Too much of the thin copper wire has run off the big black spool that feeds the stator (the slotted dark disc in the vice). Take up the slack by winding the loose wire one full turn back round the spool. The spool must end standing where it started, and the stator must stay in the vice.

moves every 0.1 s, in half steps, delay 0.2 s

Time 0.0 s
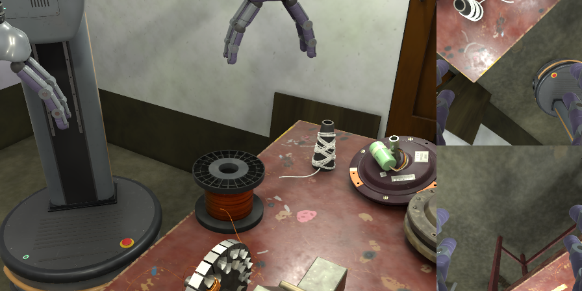C529 R406587436500600500598500518151t522413676i522587676m478587676r478413676e304533470 L527574490500600500402500481151t522588676i522412676m478412676r478588676e511508595

hold
L498500496500492500500
L494500487500478500500
L491502473500456500500
L486504461500436500500
R498500499 L482506454500424500500
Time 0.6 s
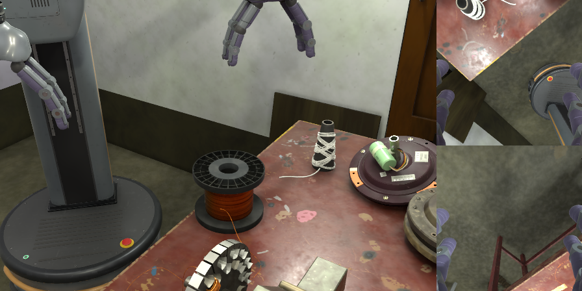C529 R406587436500600500598500518151t522413676i522587676m478587676r478413676e304533470 L527574489500600500404500474151t522588676i522412676m478412676r478588676e511508594

L481506451498418499500e491462454
L479506450498414499500
L478506449498410499500
L479508447498406499500
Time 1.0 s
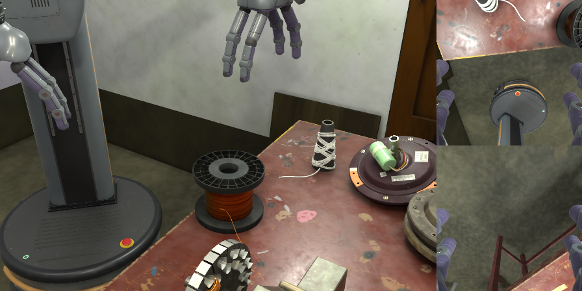C529 R406587436500600500598500518151t522413676i522587676m478587676r478413676e304533470 L523575479500600501432500426151t522588676i522412676m478412676r478588676e511504584

L481510444497404501500
L480510445497404501500
L480510445498406499500
L480512445498406499500
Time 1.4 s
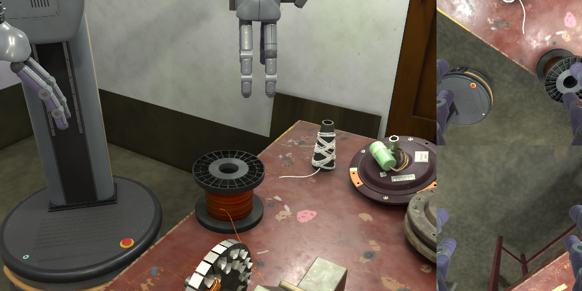C529 R406587436500600500598500518151t522413676i522587676m478587676r478413676e304533470 L518578466500600501507501400151t522588676i522412676m478412676r478588676e506494571

L479514447497404501500
L479516447497404501500
L480518448498406499500
L480520448498406499500
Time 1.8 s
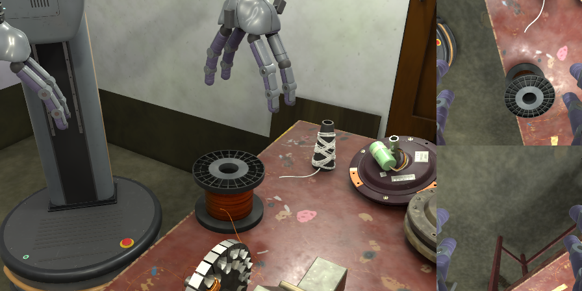C529 R406587436500600500598500518151t522413676i522587676m478587676r478413676e304533470 L513581453500600501573501431151t522588676i522412676m478412676r478588676e500488557

L482524449498404499500
L483526452498404499500
L482530454497406501500
L483534455497406501500
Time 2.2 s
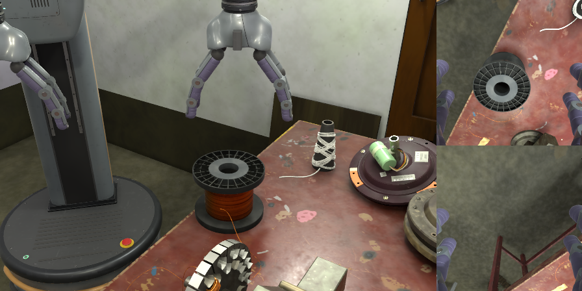C529 R406587436500600500598500518151t522413676i522587676m478587676r478413676e304533470 L509586442500600501600500498151t522588676i522412676m478412676r478588676e492486542

L485538460500408500500e487526457
L486540466498412499500e504536467
L491534476498432499500e509532482
L497520486498458499500e510524492
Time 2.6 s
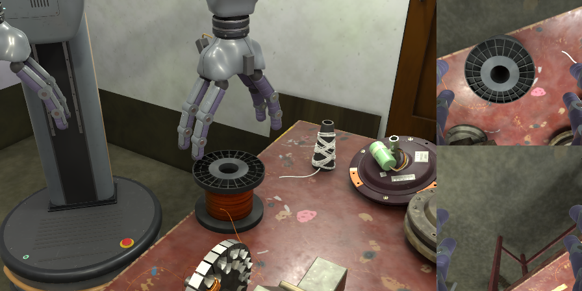C529 R406587436500600500598500518151t522413676i522587676m478587676r478413676e304533470 L505594432500600501576499565151t522588676i522412676m478412676r478588676e486489530

L498508496497480501500e510512499
hold
L499500502500500500500
L500500500
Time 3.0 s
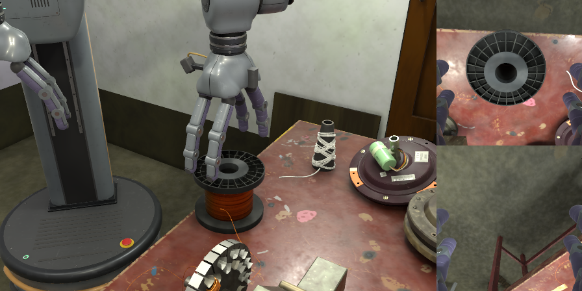C529 R406587436500600500598500518151t522413676i522587676m478587676r478413676e304533470 L504598429500600500555500584151t522588676i522412676m478412676r478588676e487494527

R500500500
L500500500t500498500i500502500m500502500r500498500
L498510499t500494502i500509503m500509503r500491503e507512500
L495524497t500498500i500502500m500502500r500498500e514524499
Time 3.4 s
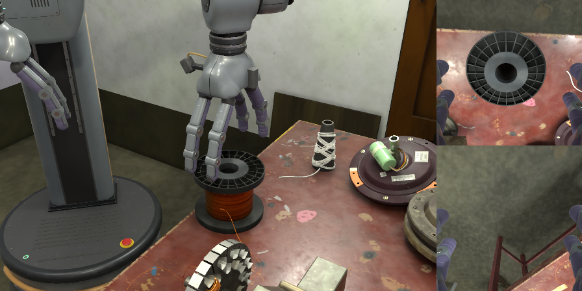C529 R406587436500600500598500518151t522413676i522587676m478587676r478413676e304533470 L504598429500600500555500584151t522588676i522412676m478412676r478588676e487494527

L498536496t500497501i500505502m500505502r500495502e518532497
L498540496t500491502i500514503m500514503r500486503e515530495
L500536500t500497499i500502499m500502499r500498499e509522496
L500524500t500496499i500502498m500502498r500498498e506514499
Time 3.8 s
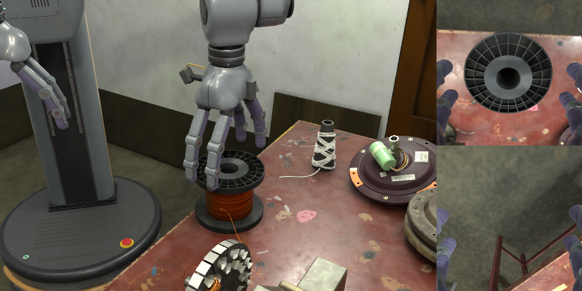C529 R406587436500600500598500518151t522413676i522587676m478587676r478413676e304533470 L503603429500600500555500584147t522584677i522417677m478417677r478583677e490499527

L500512500t500494498i500503497m500503497r500497497
L498506499t500491499i500508498m500508498r500492498
Lt500491499i500509499m500509499r500491499
Lt500500501i500504501m500504501r500496501
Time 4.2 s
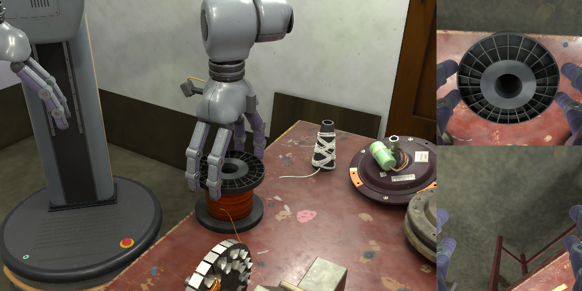C529 R406587436500600500598500518151t522413676i522587676m478587676r478413676e304533470 L503609428500600500555500584129t522574676i522426677m478426677r478574677e491503526

Lt500492502i500517503m500518503r500483503
Lt500481502i500531502m500532502r500468502
Lt500478501i500535501m500536501r500463501
L501500503
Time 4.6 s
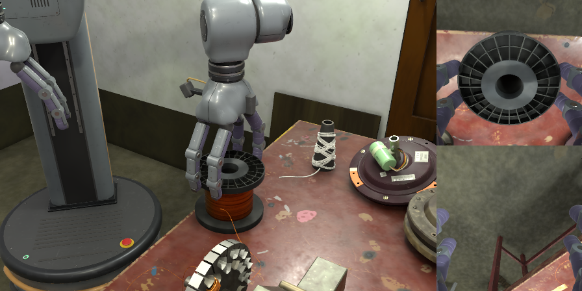C529 R406587436500600500598500518151t522413676i522587676m478587676r478413676e304533470 L503609428500600500555500584120t522570677i522431677m478430676r478571676e491503526

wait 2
L501500503500510500500
L501500503500526500500
L501500503500550500500
L500500500500572500500
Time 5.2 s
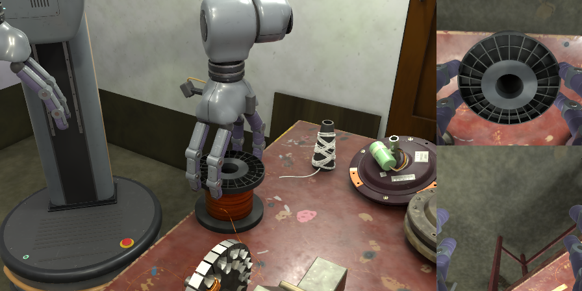C529 R406587436500600500598500518151t522413676i522587676m478587676r478413676e304533470 L503609428500600500555500583118t522569677i522431677m478430677r478570677e491503526

L500500500500588500500
L500500500500600500500
L500500500500604500500
L500500500500606500500e515518509
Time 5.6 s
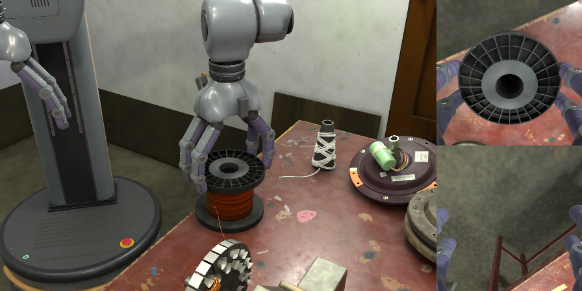C529 R406587436500600500598500519151t522413676i522587676m478587676r478413676e304533470 L504609429500600500589500545118t523569677i522431677m478431677r478570677e493504527

L500500500500606500500
L502500501500604500500
L500500500500604500500
L500500500500602500500
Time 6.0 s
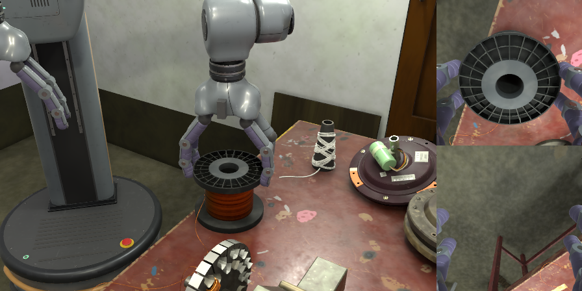C529 R406587436500600500598500518151t522413676i522587676m478587676r478413676e304533470 L504609429500600500595500469118t523569677i522432677m478431677r478570677e496508529

L500500500500600500500
L498500499500600500500e509516505
L500500500500600500500
L500500500500600500500
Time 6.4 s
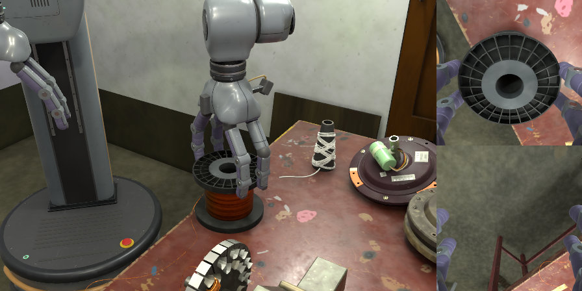C529 R406587436500600500598500518151t522413676i522587676m478587676r478413676e304533470 L504609429500600500554500416118t523569677i522432677m478431677r478570677e497510529

L500500500500600500500
L498500499500602500500
L498500499500602500500
L500500500500600500500e506514501
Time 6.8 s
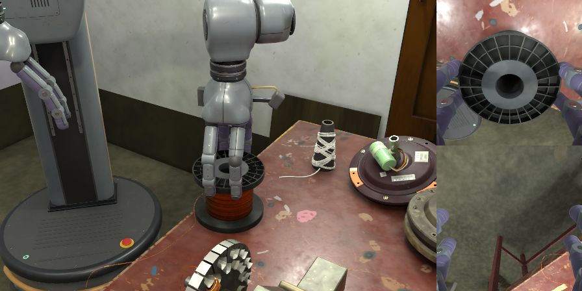C529 R406587436500600500598500518151t522413676i522587676m478587676r478413676e304533470 L504609428500600500473500404118t523569677i522432677m478431677r478570677e498512530

L500500500500600500500
L500500500500600500500
L498500499500600500500
L498500499500600500500
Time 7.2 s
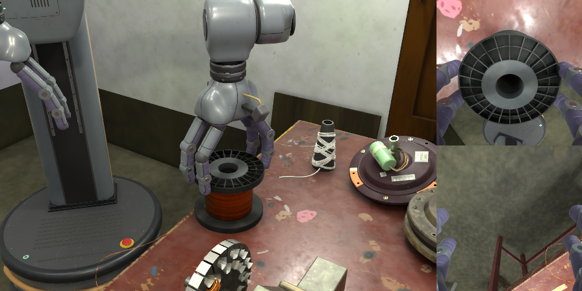C529 R406587436500600500598500518151t522413676i522587676m478587676r478413676e304533470 L504609428500600500414500449118t523569677i522432677m478431677r478570677e499515530

L499500502500602500500
L499500502500602500500
L497500501500598500500e497494498
L498500499500590500500e492484498
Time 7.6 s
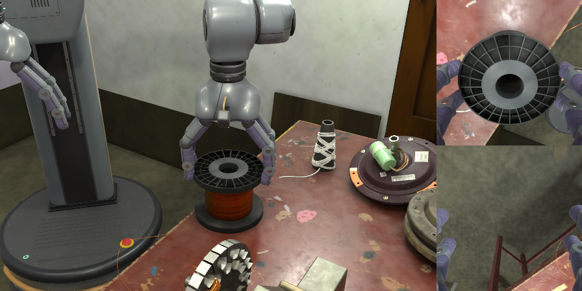C529 R406587436500600500598500518151t522413676i522587676m478587676r478413676e304533470 L504609428500600500402500522118t523569677i522432677m478431677r478570677e500516531

L498500499500576500500
L499500502500552500500
L502500501500532500500
L502500501500516500500i501533500m501534500r501463500
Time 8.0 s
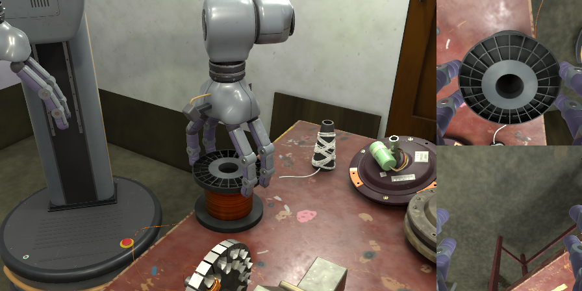C529 R406587436500600500598500518151t522413676i522587676m478587676r478413676e304533470 L503609428500600500436500577118t523569677i522432677m478431677r478570677e499514530

Lt498479501i501533500m501534500r501463500
Li501533500m501534500r501463500
Li501533500m501534500r501463500
Li501533500m501534500r501463500
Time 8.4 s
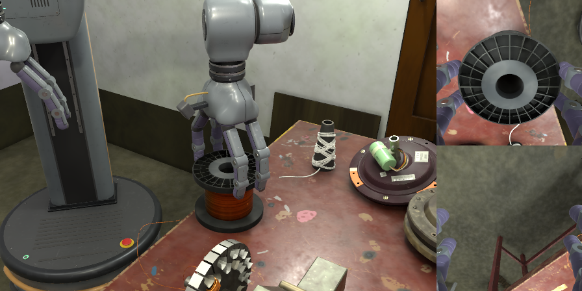C529 R406587436500600500598500518151t522413676i522587676m478587676r478413676e304533470 L503609428500600500448500585118t523569677i522432677m478431677r478570677e499514530

Li501533500m501534500r501464500
Li501533500m501534500r501463500
Li501533500m501534500r501463500
Li501533500m501534500r501463500
Lt499487502i501522502m501523502r501476502
Lt500497501i500505501m500505501r500494501
L499500502500498500500t500501500i500499500m500499500r500501500
L499500502500496500500t500502500i500498500m500498500r500502500
L500500500500492500500t500503499i500497500m500497500r500504500
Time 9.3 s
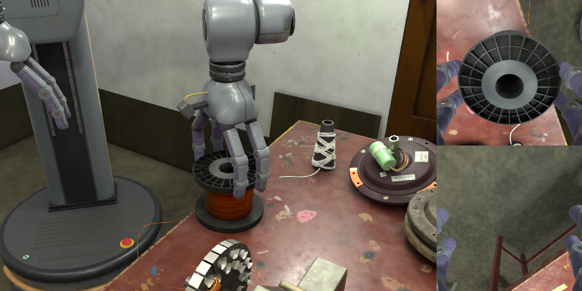C529 R406587436500600500598500518151t522413676i522587676m478587676r478413676e304533470 L503609428500600500448500586120t522570677i522431677m478430677r478571677e499514530

L500500500500480500500t500507499i500495500m500496500r500506500
L500500500500462500500i500494500m500495500
L498498499500434500500i500497499m500497499r500502499e490482494
L498498499500410500500t500501500i500499499
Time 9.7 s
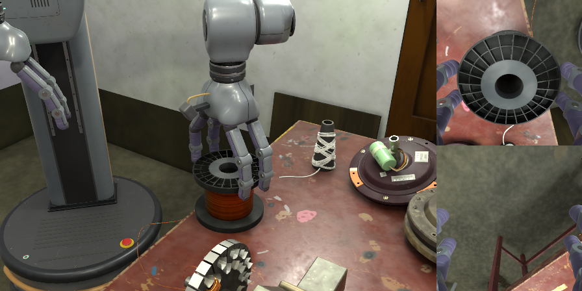C529 R406587436500600500598500518151t522413676i522587676m478587676r478413676e304533470 L504610428500600500438500578131t522575676i522426677m478425677r478576677e499514530

L500498500501402498500i500499499
L501500503500400500500
L500500500498400499500r500501500
L500500500500402500500
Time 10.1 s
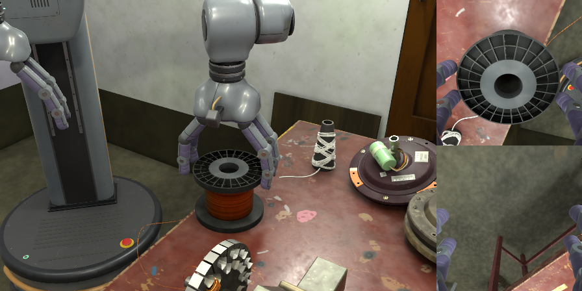C529 R406587436500600500598500518151t522413676i522587676m478587676r478413676e304533470 L503609428500600501405500531135t522578676i522424676m478423676r478577676e497511529

L499500502500406500500
L500500500500410500500e498498499
L498498499500410500500
L500500500500404500500
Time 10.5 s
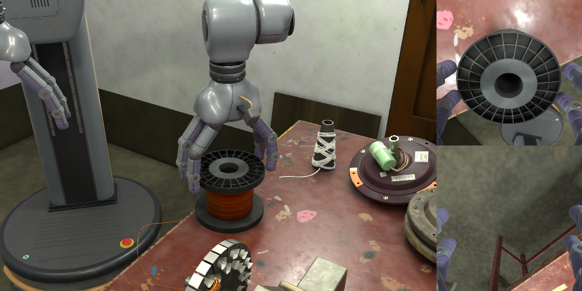C529 R406587436500600500598500518151t522413676i522587676m478587676r478413676e304533470 L504610428500600500414500449136t522578676i522423676m478423676r478578676e495508528

L500498500500400500500
L499500502500400500500
L500500500500402500500e493490496
L500498500500402500500
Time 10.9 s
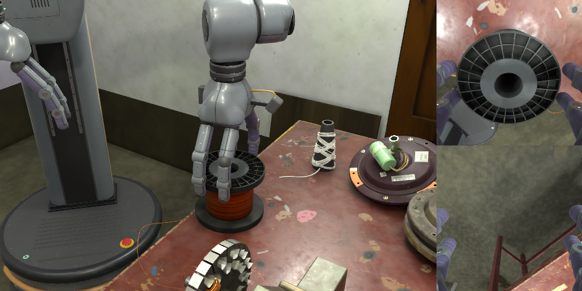C529 R406587436500600500598500518151t522413676i522587676m478587676r478413676e304533470 L504610428500600500471500404136t522578676i522423676m478423676r478578676e494506527

L501500503500400500500
L499500502500400500500
L500498500500400500500
L500498500500404500500t500496500i500503500m500504500r500496500
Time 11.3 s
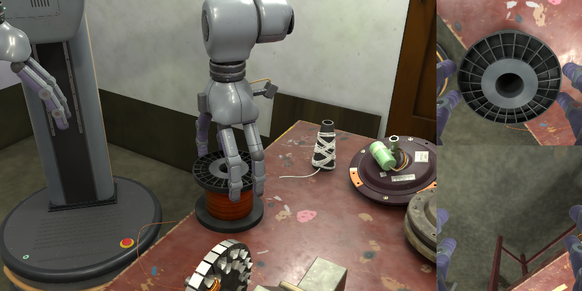C529 R406587436500600500598500518151t522413676i522587676m478587676r478413676e304533470 L504610429500600500546500411136t522578676i522423676m478423676r478578676e492503526

L500500500502426501500t500489500i500511500m500511500r500489500e496500495
L500500500502454501500t500494501i500509502m500509502r500491502e506510501
L502502501500478500500t500503500i500502500m500502500r500498500
L499500502t500497501i500509501m500510501r500490501
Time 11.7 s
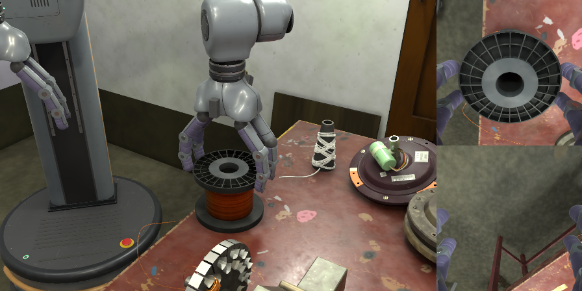C529 R406587436500600500598500518151t522413676i522587676m478587676r478413676e304533470 L504609428500600500590500456124t522572676i522428676m478429676r478572676e489500525

Lt500486501i500525501m500525501r500475501
L500500500t500480502i500531501m500531501r500469501
Lt500476501i500538499m500539499r500459499
Li500538499
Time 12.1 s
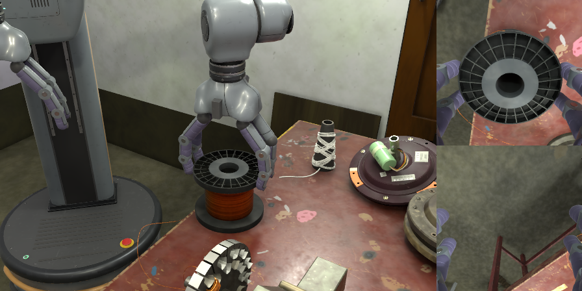C529 R406587436500600500598500518151t522413676i522587676m478587676r478413676e304533470 L503609428500600500592500462121t522571677i522431676m478431676r478571676e490501525

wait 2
L500500500500514500500e512512507
L500500500500534500500e520520510
L502500501500564500500
L501500503500590500500
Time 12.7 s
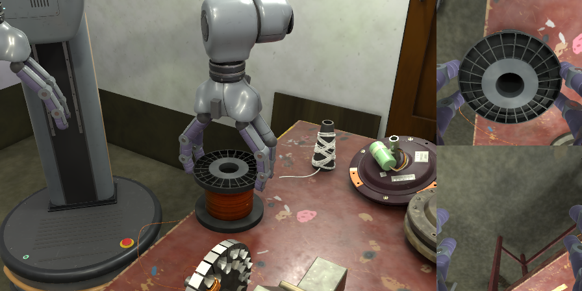C529 R406587436500600500598500518151t522413676i522587676m478587676r478413676e304533470 L503609428500600500589500455119t523570677i522432676m478432676r478570676e491502526

L499500502500602500500
L497500501500604500500
L500500500500598500500e514518508
L500500500500592500500
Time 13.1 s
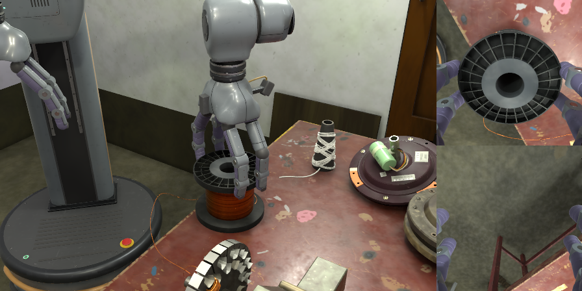C529 R406587436500600500598500518151t522413676i522587676m478587676r478413676e304533470 L504609429500600500542500409119t523570677i522432676m478432676r478570676e494505527

L501500503500594500500
L499500502500600500500
L500500500500604500500
L500500500500604500500
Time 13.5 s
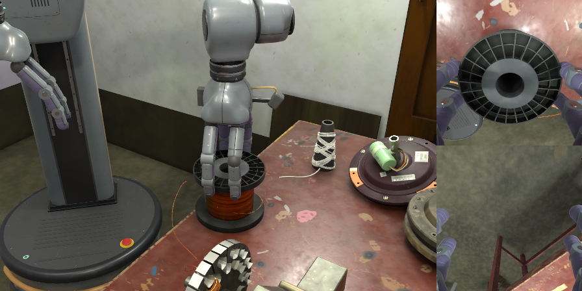C529 R406587436500600500598500518151t522413676i522587676m478587676r478413676e304533470 L504609429500600500472500404119t523570677i522432676m478432676r478570676e496508529

L500500500500604500500
L501500498500604500500
L501500498500602500500
L500500500500602500500
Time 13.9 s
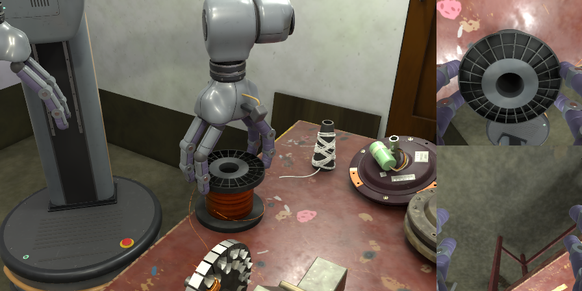C529 R406587436500600500598500518151t522413676i522587676m478587676r478413676e304533470 L504609429500600500412500452119t523570677i522432676m478432676r478570676e497510530

L500500500500604500500
L500500500500604500500
L501500498500604500500
L499500497500604500500e504514500
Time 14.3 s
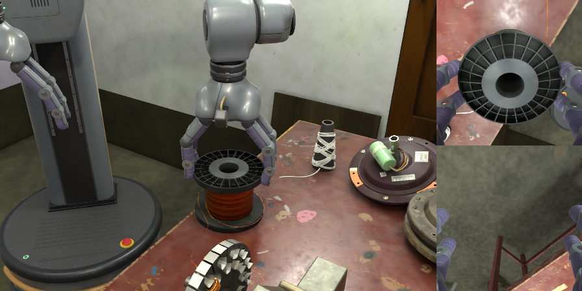C529 R406587436500600500598500518151t522413676i522587676m478587676r478413676e304533470 L504609428500600500404500527119t523570677i522432676m478432676r478570676e498512530

L498500499500584500500
L500500500500554500500
L500500500500518500500
L499500502500486500500
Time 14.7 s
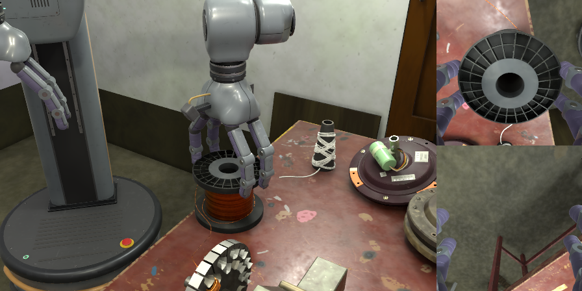C529 R406587436500600500598500518151t522413676i522587676m478587676r478413676e304533470 L504609428500600500441500581119t523570677i522432676m478432676r478570676e499514530

L499500502500450500500e491482495
L499500502500416500500
L500500500500400500500
L500500500500396500500
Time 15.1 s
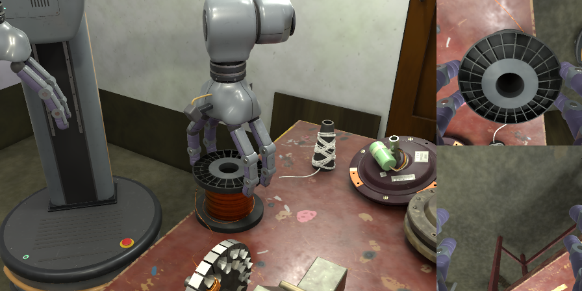C529 R406587436500600500598500518151t522413676i522587676m478587676r478413676e304533470 L504609428500600500425500567119t523570677i522432676m478432676r478570676e498513530

L501500503500396500500
L501500503500396500500
L499500502500398500500t499478501i501538499m501539499r501460499
L497500501500404500500i501538499m501538499r501460499
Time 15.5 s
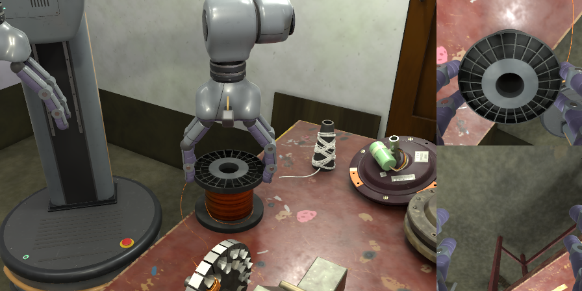C529 R406587436500600500598500518151t522413676i522587676m478587676r478413676e304533470 L504609428500600500400500505119t523570677i522432676m478432676r478570676e497509529

L499500502500406500500i501538499m501538499r501460499
L497500501500402500500i501538499m501538499r501460499e495494497
L498500499500410500500i501538499m501538499r501460499
L500500500500436500500i501538499m501538499r501460499
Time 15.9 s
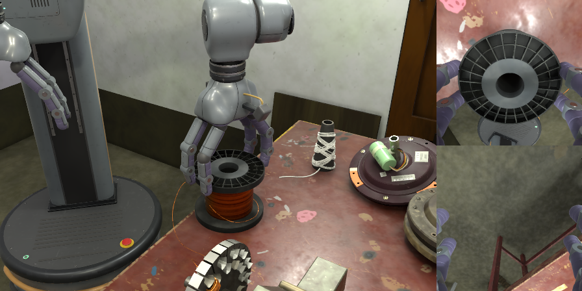C529 R406587436500600500598500518151t522413676i522587676m478587676r478413676e304533470 L504609429500600500429500429119t523570677i522432676m478432676r478570676e495506528

L500500500500462500500i501538499m501538499r501460499
Li501538499m501538499r501460499
L500498500500494500500i501538499m501538499r501460499
Li501538499m501538499r501460499
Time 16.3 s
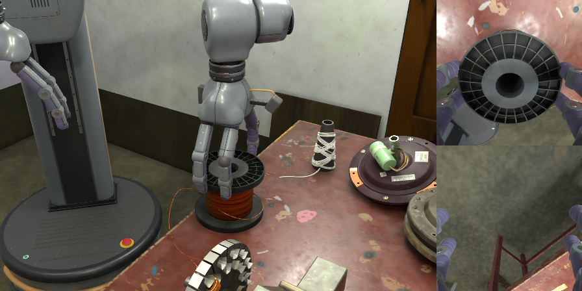C529 R406587436500600500598500518151t522413676i522587676m478587676r478413676e304533470 L504609429500600500463500407119t523570677i522432676m478432676r478570676e494505528

Li501538499m501538499r501460499
Li501538499m501538499r501460499
Li502538499m502538499r502460499
Li502538499m502538499r502460499
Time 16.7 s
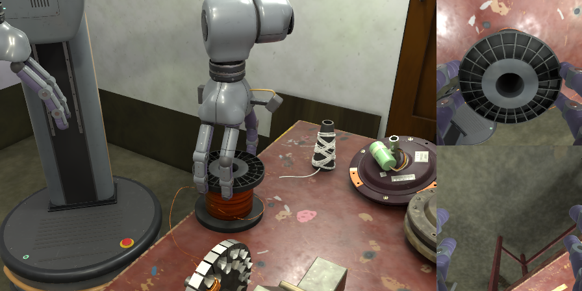C529 R406587436500600500598500518151t522413676i522587676m478587676r478413676e304533470 L504609429500600500464500407119t523570677i522432676m478432676r478570676e494505528

Li502538499m502538499r502460499
Li502538499m502538499r502460499
Li502538499m502538499r502460499
Li502538499m502538499r502460499
L498498499500502500500i502538499m502538499r502460499
L498498499500514500500i502538499m502538499r502460499
L500498500500530500500i502538499m502538499r502460499
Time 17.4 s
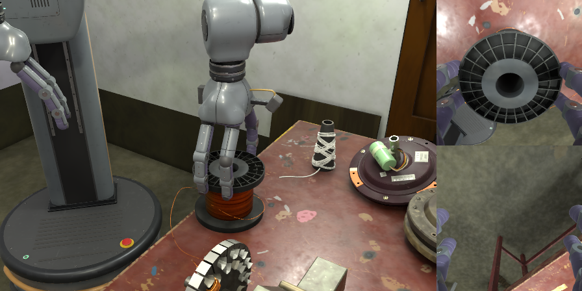C529 R406587436500600500598500518151t522413676i522587676m478587676r478413676e304533470 L504609429500600500464500407119t523570677i522432676m478432676r478570676e494505528

L500498500500560500500t498478501i502538499m502538499r502460499
L500498500500590500500i502538499m502538499r502460499
L499498502500602500500i502538499m502538499r502460499
L499498502500600500500i502538499m502538499r502460499
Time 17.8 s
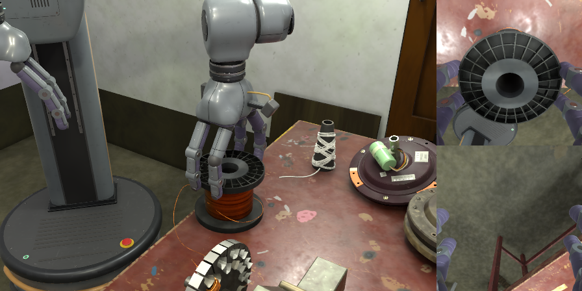C529 R406587436500600500598500518151t522413676i522587676m478587676r478413676e304533470 L504609428500600500435500424119t523570677i522432676m478432676r478570676e494506528

L500498500500578500500i502538499m502538499r502460499
L502498501500550500500i502538499m502538499r502460499
L500498500500528500500i502538499m502538499r502460499
Li502538499m502538499r502460499
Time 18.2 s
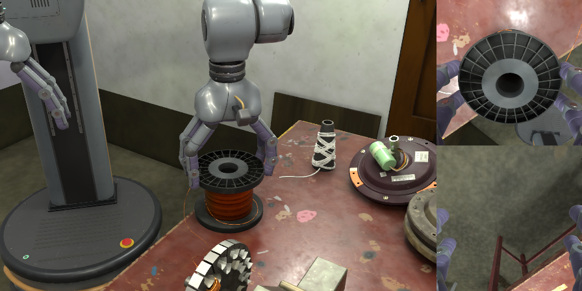C529 R406587436500600500598500518151t522413676i522587676m478587676r478413676e304533470 L504609428500600500403500478119t523570677i522432676m478432676r478570676e496508529

Li502538499m502538499r502460499
Li502538499m502538499r502460499
Li502538499m502538499r502460499
Li502538499m502538499r502460499
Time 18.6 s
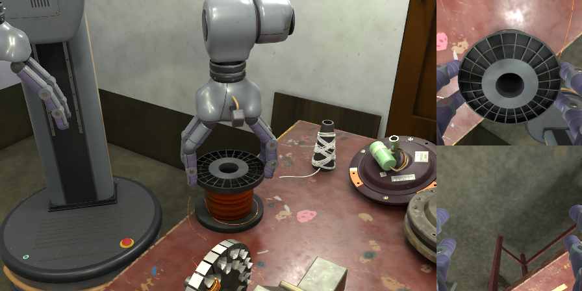C529 R406587436500600500598500518151t522413676i522587676m478587676r478413676e304533470 L504609428500600500401500486119t522570677i522432676m478432676r478570676e496509529

L499498502i502538499m502538499r502460499
Li502538499m502538499r502460499
Li502538499m502538499r502460499
Li502538499m502538499r502460499
Li502538499m502538499r502460499
Li502538499m502538499r502460499
Lt499486501i501523501m501523501r501475501
L496498502500502500500t500498501i500504501m500504501r500496501
L496496502t500501500i500499500m500499500r500501500
L499494502500502500500t500503500i500498500m500498500r500503500
L499490502t500504500i500497500m500497500r500504500
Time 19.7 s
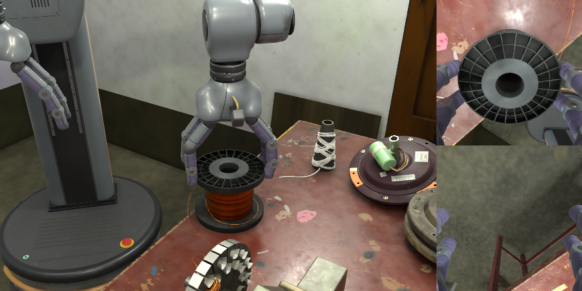C529 R406587436500600500598500518151t522413676i522587676m478587676r478413676e304533470 L504609429500600500401500486121t523571677i522431676m478431676r478570676e496509529

L499478502t500506500i500495500m500494500r500506500
L501460506t500512500i500485500m500485500r500514500
L507436516i500486500m500486500
L512422531t499508499
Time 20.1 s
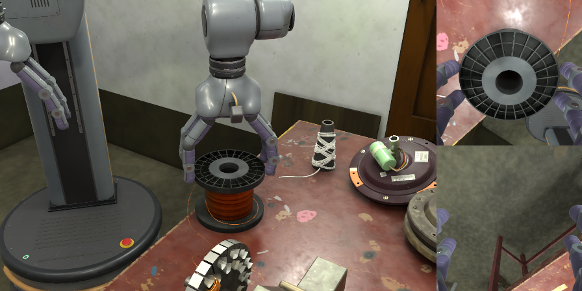C529 R406587436500600500598500518151t522413676i522587676m478587676r478413676e304533470 L504607429500600500401500487130t523576677i522426676m478427676r478575676e496508530

L518424551r500502500
L523438566e532482571
L529456574
L532470581
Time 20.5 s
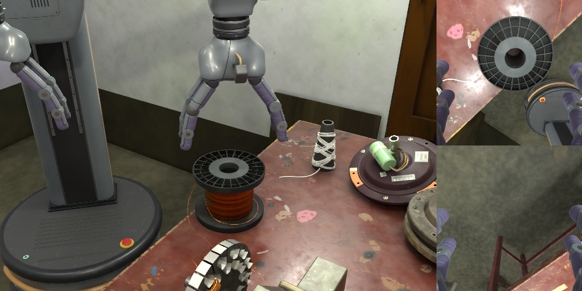C529 R406587436500600500598500518151t522413676i522587676m478587676r478413676e304533470 L506594434500600499401500487151t522587677i522412676m478413676r478587676e499501539

L534482586
L529490579
L521496557
L512500531
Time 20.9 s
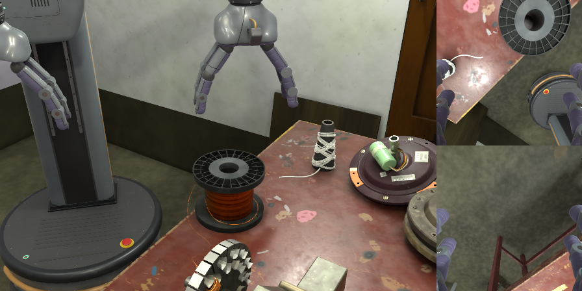C529 R406587436500600500598500518151t522413676i522587676m478587676r478413676e304533470 L513584453500600499401500487151t522588676i522412676m478413676r478587676e507501559

L504502512
hold
hold
hold
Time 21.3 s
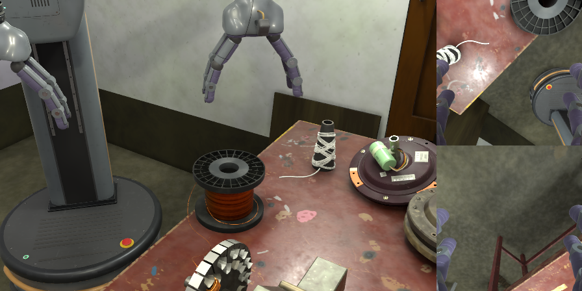C529 R406587436500600500598500518151t522413676i522587676m478587676r478413676e304533470 L516584461500600499401500487151t522588676i522412676m478413676r478587676e510504567

hold
hold
L503500499
hold
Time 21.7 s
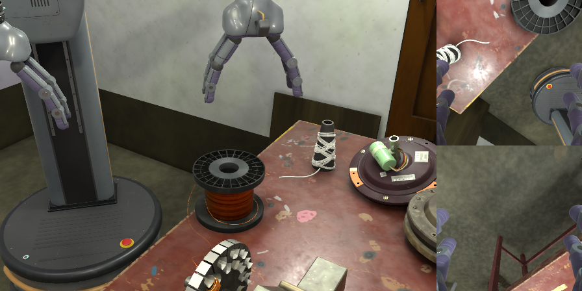C529 R406587436500600500598500518151t522413676i522587676m478587676r478413676e304533470 L516584461500600500401500487151t522588676i522412676m478413676r478587676e510503566

hold
hold
hold
hold
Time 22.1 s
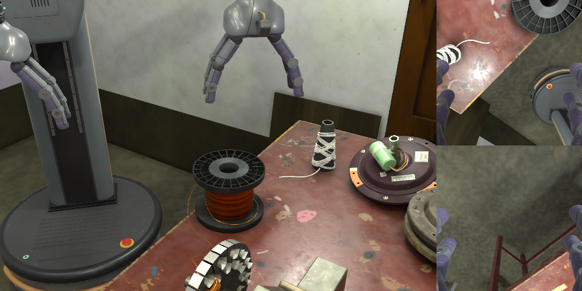C529 R406587436500600500598500518151t522413676i522587676m478587676r478413676e304533470 L516584461500600500401500487151t522588676i522412676m478413676r478587676e510503566

hold
hold
hold
hold
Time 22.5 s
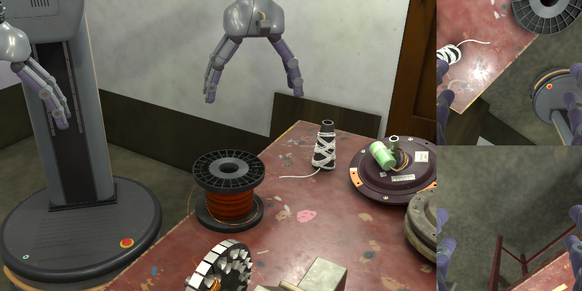C529 R406587436500600500598500518151t522413676i522587676m478587676r478413676e304533470 L516584461500600500401500487151t522588676i522412676m478413676r478587676e510503566

hold
hold
hold
hold
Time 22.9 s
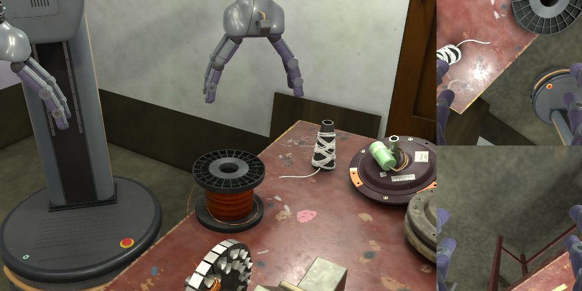C529 R406587436500600500598500518151t522413676i522587676m478587676r478413676e304533470 L516584461500600500401500487151t522588676i522412676m478413676r478587676e510503566

done
